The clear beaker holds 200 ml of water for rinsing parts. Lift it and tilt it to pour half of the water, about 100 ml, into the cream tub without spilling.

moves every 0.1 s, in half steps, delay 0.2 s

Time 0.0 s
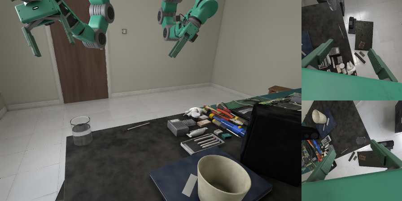C522 R424509382538588471408534481104e423500479 L525517440446584492501510600104e535489532

hold
B500500503
B500500512
B500500524
B500500536
B500500547
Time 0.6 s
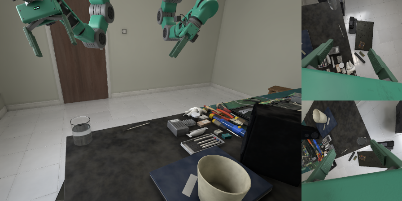C522 R426509381539588472408534479104e424500478 L526517441446584491499510600104e535489533

B500500556
B500500564
B500500571
B500500577
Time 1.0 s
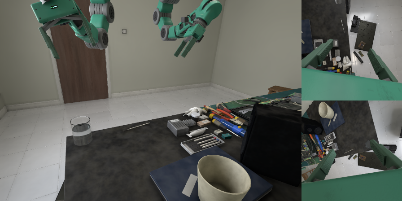C522 R443509376542588477411534468104e429500472 L535517447448584485487510599104e532489540

B500500580
B500500581
B500500582
B500500578
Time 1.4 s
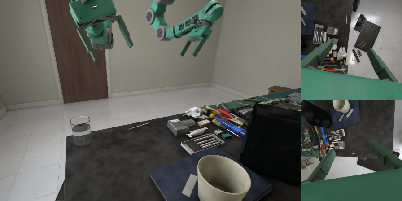C522 R478509371546588488422533447104e439500462 L550517462453584472463510593104e525489551

B500500575
B500500569
B500500560
B500500552
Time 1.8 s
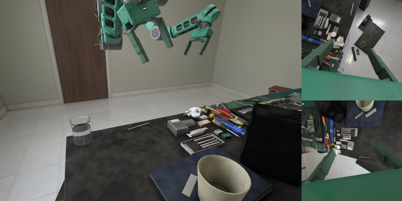C522 R510509374548588498436533431104e452500454 L559517479460584463444510582104e515489560

B500500541
B500500531
B500500518
hold
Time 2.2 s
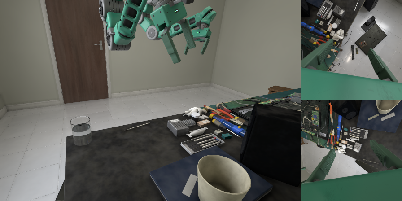C522 R529509380547588505446533423104e462500450 L564517491466584457433510573104e508489565

hold
B500500500
R500504500 L500504500
R500516500e500516500 L500514500e500516500
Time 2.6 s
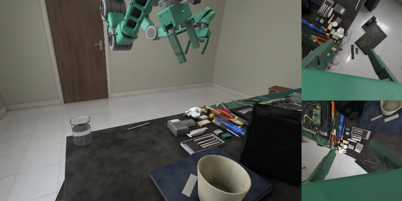C522 R532509381547588506448533422104e464500450 L564517492467584457431510572104e506489566

R500530500e500530500 L500530500e500532500
R500546500e500544500 L500546500e500544500
R500554500e498548504 L500556500e497548501
R500556500e498550504 L500556500e497550501
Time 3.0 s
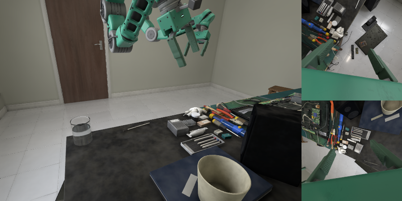C522 R532512381547588506448533422104e464503450 L564520493467584457431510572104e506492566

R500554500e499550502 L500554500e499550502
R500548500e500550500 L500548500e500550500
R500550500e500550500 L500548500e500550500
R500550500e500550500 L500552500e500552500
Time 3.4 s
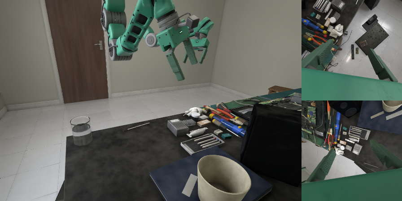C522 R532524381547588506448534422104e464513450 L564532493467584457431510572104e506501566

R500550500e500550500 L500548500e500550500
R500546500e501548498 L500546500e500548500
R500548500e500550500 L500546500e500548500
R500550500e500550500 L500550500e500550500
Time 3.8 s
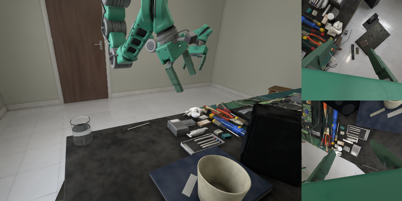C522 R532533381547588506448534422104e464522450 L564541493467584457431510572104e506511566

R500548500e501550498 L500548500e500550500
R500536500e503546495 L500536500e501544498
R500520500e503530495 L500520500e501528498
hold
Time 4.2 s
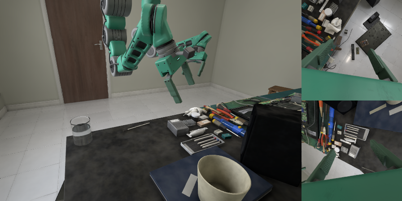C522 R532542381547588506448534422104e464532450 L564549493467584457431510572104e506520566

hold
hold
hold
hold
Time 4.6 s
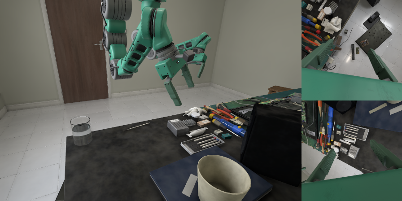C522 R532544381548588506448534422104e464536450 L564552493467584457431510572104e506524566

R493502501500506500500
R481504501500512500500
R462510503499522502500
R445514505497532501500
R435514506496538503500
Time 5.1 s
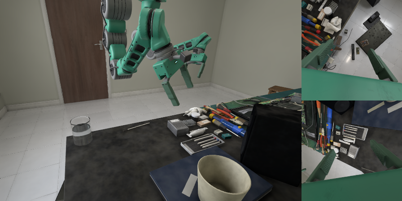C522 R530544381548588504444533424104e463536451 L564552493467584457431510572104e506524566

R430514508496540503500
R426514506496540503500
R424514507495540504500
R420514510497542505500
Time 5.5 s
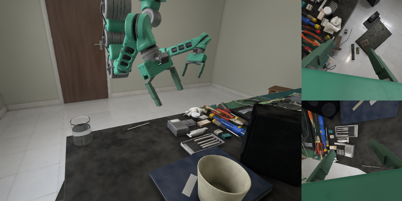C522 R518547382546588490426531440104e458538463 L564552493467584457431510572104e506524566

R419512511497542505500
R417512510496540507500
R415512511496540507500
R412514512495540509500
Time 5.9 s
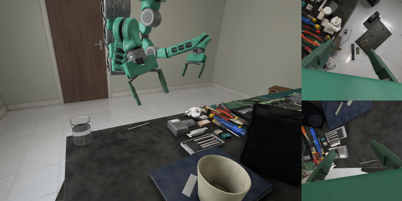C522 R502549383539589476412528462104e453537477 L564552493467584457431510572104e506524566

R411514514495540509500
R411514514497540510500
R409516513497540510500
R409518513497540510500
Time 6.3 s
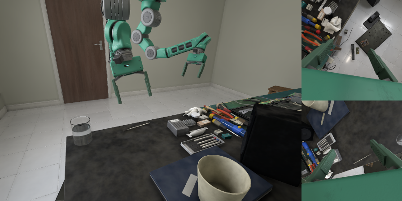C522 R485552386526590465404522486104e452533492 L564552493467584457431510572104e506524566

R407520514498540512500
R405522513500540513500
R403526512500538513500
R404530510500538513500
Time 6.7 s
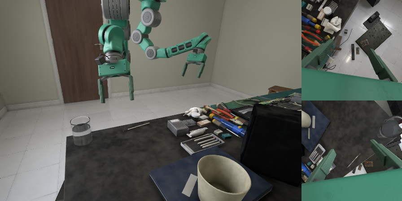C522 R468555388510590458402516512104e456528503 L564552493467584457431510572104e506524566

R405534508500538516500
R410538507502534517500
R422538502503528515500
R443534501503518511500
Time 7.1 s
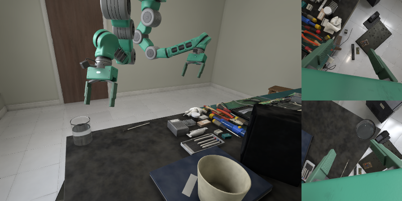C522 R449561390491590458407507536104e463526508 L564552493467584457431510572104e506524566

R462524498501510507500
R480512499
R494504499501502503500
hold
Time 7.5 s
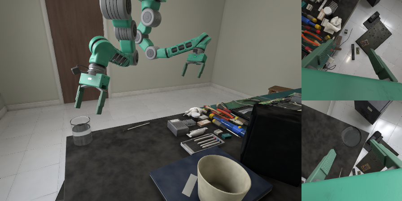C522 R439567390481590461411501546104e468527506 L564552493467584457431510572104e506524566

hold
hold
R498514495
R495530488
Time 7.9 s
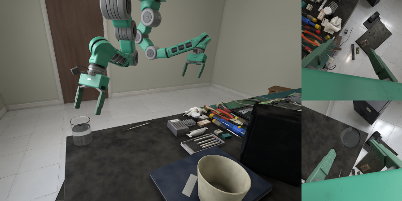C522 R439567390479590462412500547104e467527506 L564552493467584457431510572104e506524566

R490550481
R488560476
R486570472
R486568472
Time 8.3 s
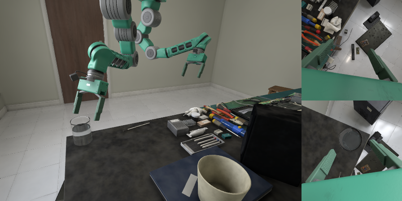C522 R437573387480590462411500546104e468529504 L564552493467584457431510572104e506524566

R485564474
R487554477500500500460
R491540484500500500460
R495524488498500499460
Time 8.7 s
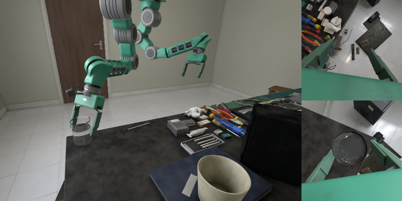C522 R435586382480590462411500546104e468532499 L564552493467584457431510572104e506524566

R498512495
R500504500500500500460
R500502500500500500461
R500500500
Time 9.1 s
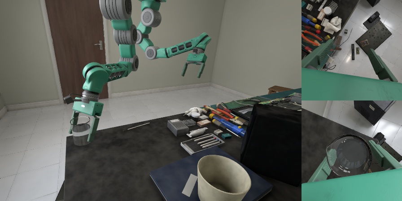C522 R434591380480590461412500547090e468534496 L564552493467584457431510572104e506524566

hold
hold
hold
hold
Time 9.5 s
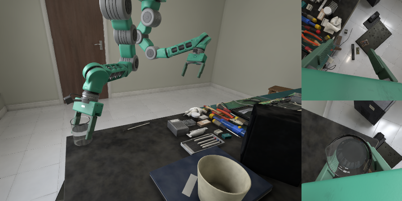C522 R434591380480590461412500547070e468534496 L564552493467584457431510572104e506524566

R500494500
R500484500
R501466498
R505448496
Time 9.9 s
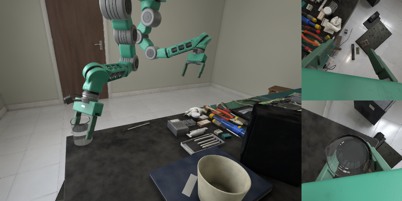C522 R434591380480590461412500547069e468534496 L564552493467584457431510572104e506524566

R510426490499498502500
R517412484500494500500
R532408474500486500500
R544414464500476500500
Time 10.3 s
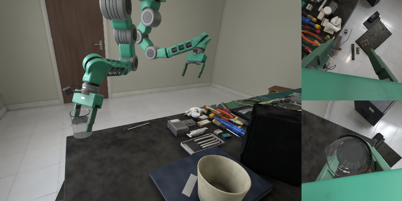C522 R435580379480590461411500546069e467534496 L564552493467584457431510572104e506524566

R554428458500466500500
R558442456500462500500
R560456455500460500500
R563464454500460500500
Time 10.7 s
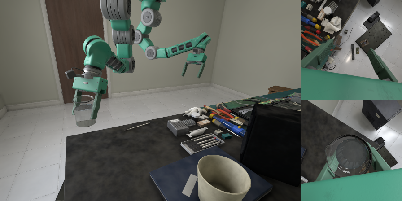C522 R444565373487590458405500530069e463536490 L564552493467584457431510572104e506524566

R564470452500460500500
R566476453500460500500
R569480451501460503500
R572484450503460504500
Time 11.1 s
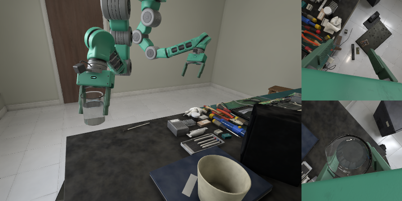C522 R456558364498590457400499504069e460538480 L564552493467584457431510572104e506524566

R574486446502460505500
R574488446502462505500
R577494446502462508500
R578496447504464509500
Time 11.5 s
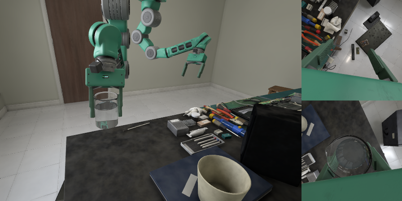C522 R470556354506591459403497477069e459540467 L564552493467584457431510572104e506524566

R582498444503466511500
R583496442501468512500
R586498441500468513500
R586502441499470515500
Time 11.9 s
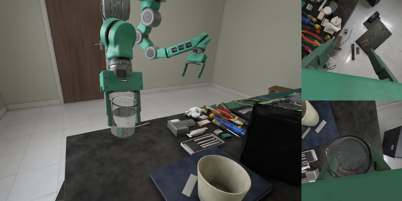C522 R485556344509592463411491455069e461539452 L564552493467584457431510572104e506524566

R587504440499472515500
R587504440499474515500
R589504439498476517500
R590504437497480519500
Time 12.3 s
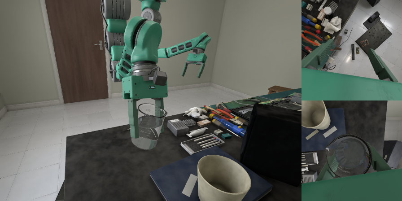C522 R502557333507593465423483438069e467536438 L564552493467584457431510572104e506524566

R587504440497484519500
R579502445496488516500
R565500455495492513500
R548500465496496512500
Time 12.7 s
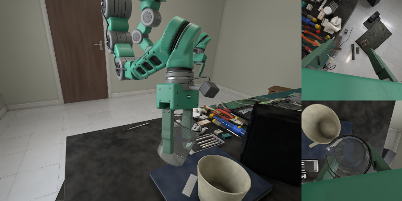C522 R519558322500593464435473429069e476530425 L564552493467584457431510572104e506524566

R532502474498498508500
R520500484497500505500
R509500491
hold
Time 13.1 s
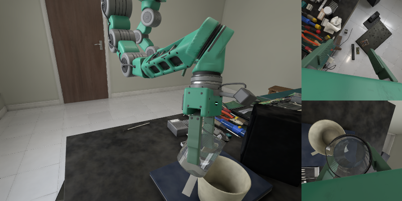C522 R528558315495593463439468428069e484524417 L564552493467584457431510572104e506524566

hold
hold
hold
hold
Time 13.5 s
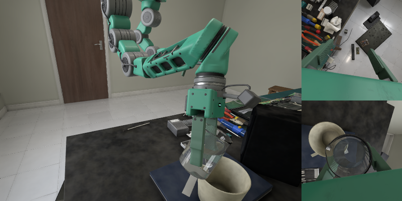C522 R529558315494592462439466428069e485524417 L564552493467584457431510572104e506524566

hold
hold
hold
hold
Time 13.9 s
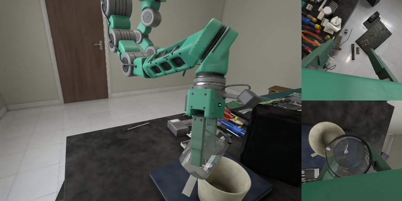C522 R529558315494592462439466428069e485524417 L564552493467584457431510572104e506524566

R495496497498500512500
R490496497495500527500
R487498495492500545500
R482502495488500557500
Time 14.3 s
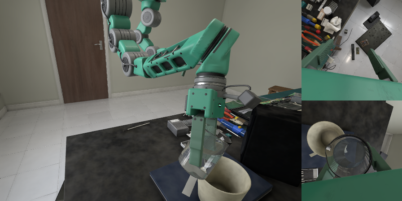C522 R529558315492592462440465428069e485523417 L564552493467584457431510572104e506524566

R484500496486500569500
R486494497485500571500
R494488499490500553500
R498490499493500530500 L501500498
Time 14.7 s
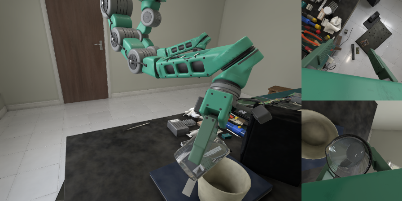C522 R525559314457578454460438433069e492520416 L564552493467584457431510572104e506524566

R498494499496500516500
R498498499498500512500
R500498500499500511500
R501496498497500510500
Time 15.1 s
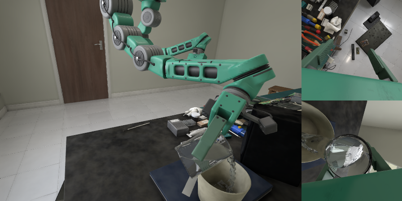C522 R524557314442565451474428436069e498517415 L564552493467584457431510572104e506524566

R500498500497500510500
R500500500497500510500
R502498501498500508500
R501496498498500508500
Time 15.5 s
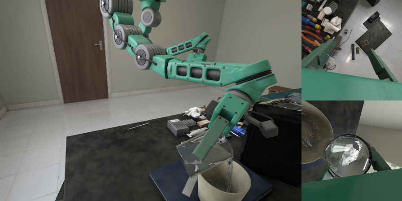C522 R524557314437560450479425437069e500515415 L564552493467584457431510572104e506524566

R500498500500500509500
R500500500500500509500
R502498501498500508500
R501500498
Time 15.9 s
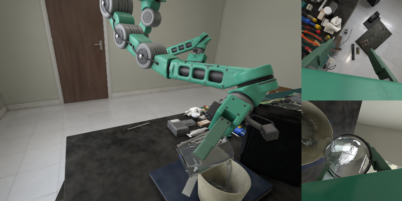C522 R524557314434556449483424438069e501514414 L564552493467584457431510572104e506524566

R498502499503500486500
R500504500509500462500
R503504499510500442500
R506508501512500436500
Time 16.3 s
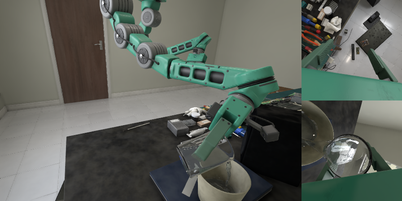C522 R525557314436558450481425437069e502514414 L564552493467584457431510572104e506524566

R511504501512500434500
R517496502514500435500
R517492502511500445500
R514496503509500457500
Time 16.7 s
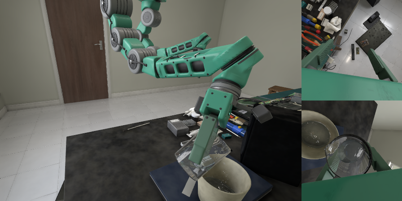C522 R526559314462581455456441432069e492520416 L564552493467584457431510572104e506524566

R512500504505500469500
R510504503505500478500
R505502498502500488500
hold
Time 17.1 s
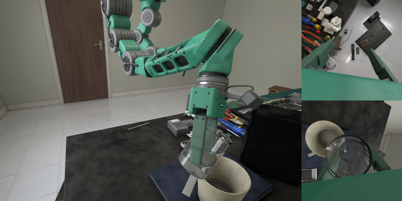C522 R529558315491592461440464429069e486523417 L564552493467584457431510572104e506524566

hold
hold
hold
hold
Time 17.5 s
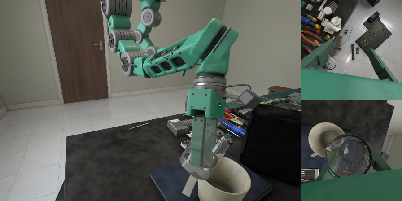C522 R529558314494592462439466428069e485523417 L564552493467584457431510572104e506524566

R502498501
hold
hold
R490498506501500498500
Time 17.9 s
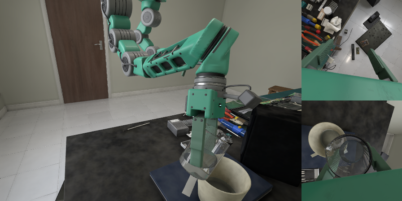C522 R529558315494592462439466428069e485523417 L564552493467584457431510572104e506524566

R479498514501500494500
R460498528501502489500
R443496540502504488500
R425494551504508484500
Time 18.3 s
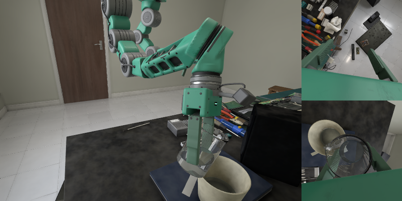C522 R527558316496593463438468428069e484524418 L564552492467584457431510572104e506524566

R415494557503514481500
R409492560503518481500
R408494562502522483500
R411492561502524483500
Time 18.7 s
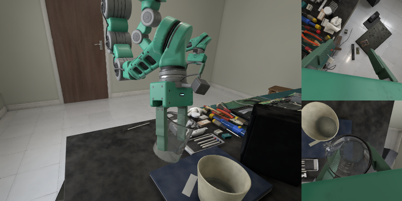C522 R512557326504593464430477432069e474531428 L564552492467584457431510572104e506524566

R412494559502526483500
R413494558501528485500
R413496558500532487500
R414498559499534486500
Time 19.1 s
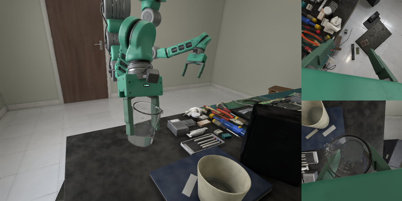C522 R495556338509593464418486444069e465536441 L564552493467584457431510572104e506524566

R417500558498534487500
R418502556498536490500
R419504554498538490500
R423506552498538492500
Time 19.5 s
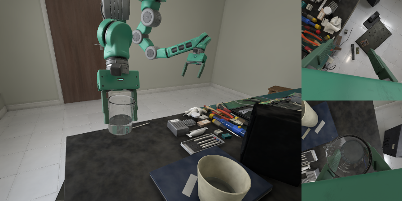C522 R479555349510591460407494463069e460539456 L564552493467584457431510572104e506524566

R425508551497538494500
R427512552497540496500
R431514549499540497500
R432520547499540497500
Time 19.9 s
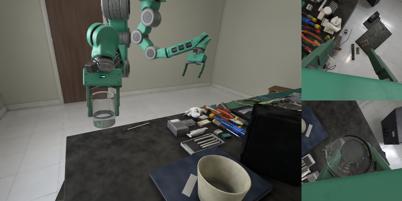C522 R464557359504590457401499488069e459539470 L564552493467584457431510572104e506524566

R434522547500540500500
R437528546500540500500
R437534546499540502500
R441546543500540500500
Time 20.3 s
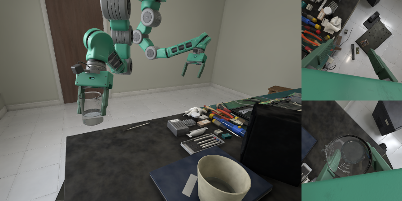C522 R452560367495590457401500511069e461537482 L564552493467584457431510572104e506524566

R443558542502538501500
R450570534500530500500
R459580530500522500500
R473580522500512500500
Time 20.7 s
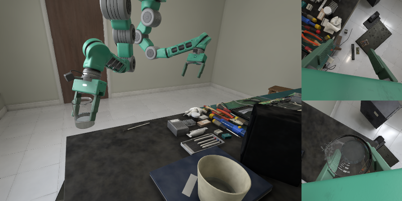C522 R439570376483590460408500540069e464535491 L564552493467584457431510572104e506524566

R484572514
R491558504499502502500
R496548503
R499530502
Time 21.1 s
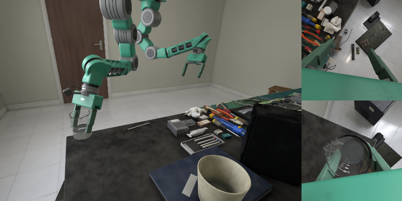C522 R434585380480590462411500546069e468533496 L564552493467584457431510572104e506524566

R499520502
R500508500
hold
R500502500
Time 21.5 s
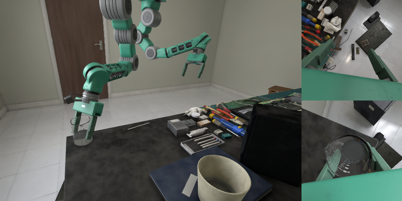C522 R434591380479590461412500547069e468533496 L564552493467584457431510572104e506524566

hold
hold
R500502500500500500517
hold
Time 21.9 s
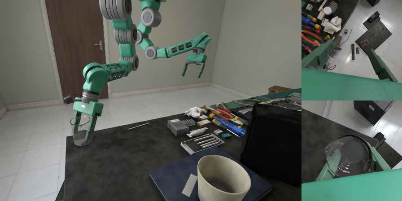C522 R434591380480590461412500547069e468533496 L564552493467584457431510572104e506524566

hold
hold
hold
hold
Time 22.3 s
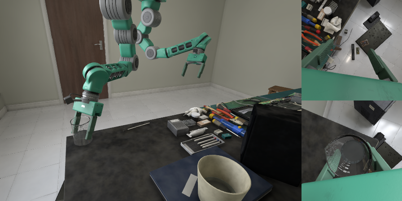C522 R434591380480590461412500547070e468533496 L564552493467584457431510572104e506524566

hold
R500500500
R503494504500500500518
R504480509
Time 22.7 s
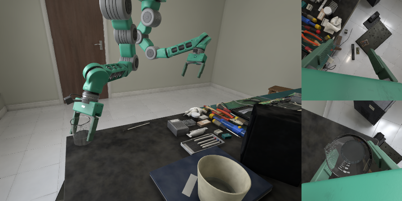C522 R434591380480590461412500547086e468533496 L564552493467584457431510572104e506524566

R510454519
R516424529
R521402536
R522392539
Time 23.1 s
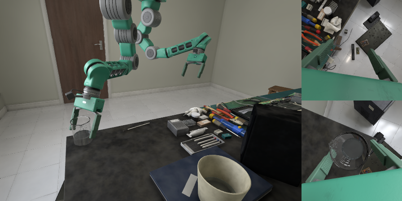C522 R435585382480590461412500547104e468532498 L564552492467584457431510572104e506524566

R519386537
R517386532499500502500
R512404524
R508430515
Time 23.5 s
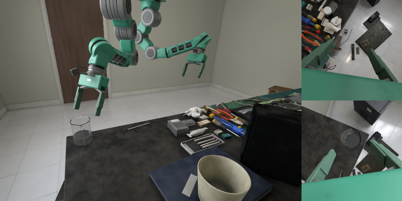C522 R439565389480590461412500547104e467527505 L564552493467584457431510572104e506524566

R503458506500500500500
hold
hold
hold
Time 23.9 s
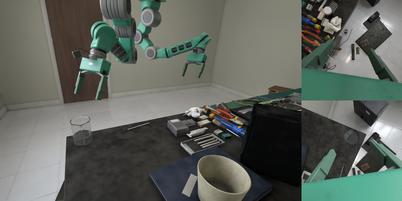C522 R440552392479589460412500547104e466524507 L564552493467584457431510572104e506524566

hold
R500500500
hold
hold
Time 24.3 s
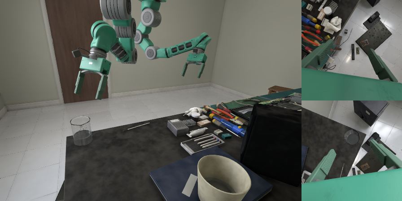C522 R440552392479589460412500547104e466525506 L564552493467584457431510572104e506524566

hold
hold
hold
hold
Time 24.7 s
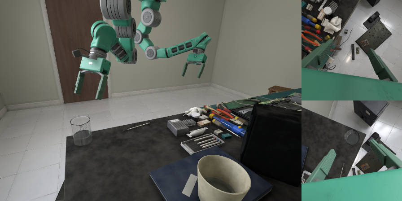C522 R440552392479589460412500547104e466525506 L564552493467584457431510572104e506524566

hold
hold
hold
hold
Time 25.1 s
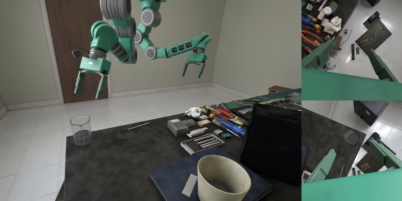C522 R440552392479589460412500547104e466525506 L564552493467584457431510572104e506524566

hold
hold
hold
hold
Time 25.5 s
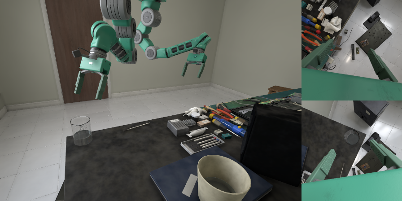C522 R440552392479589460412500547104e466525506 L564552493467584457431510572104e506524566

done
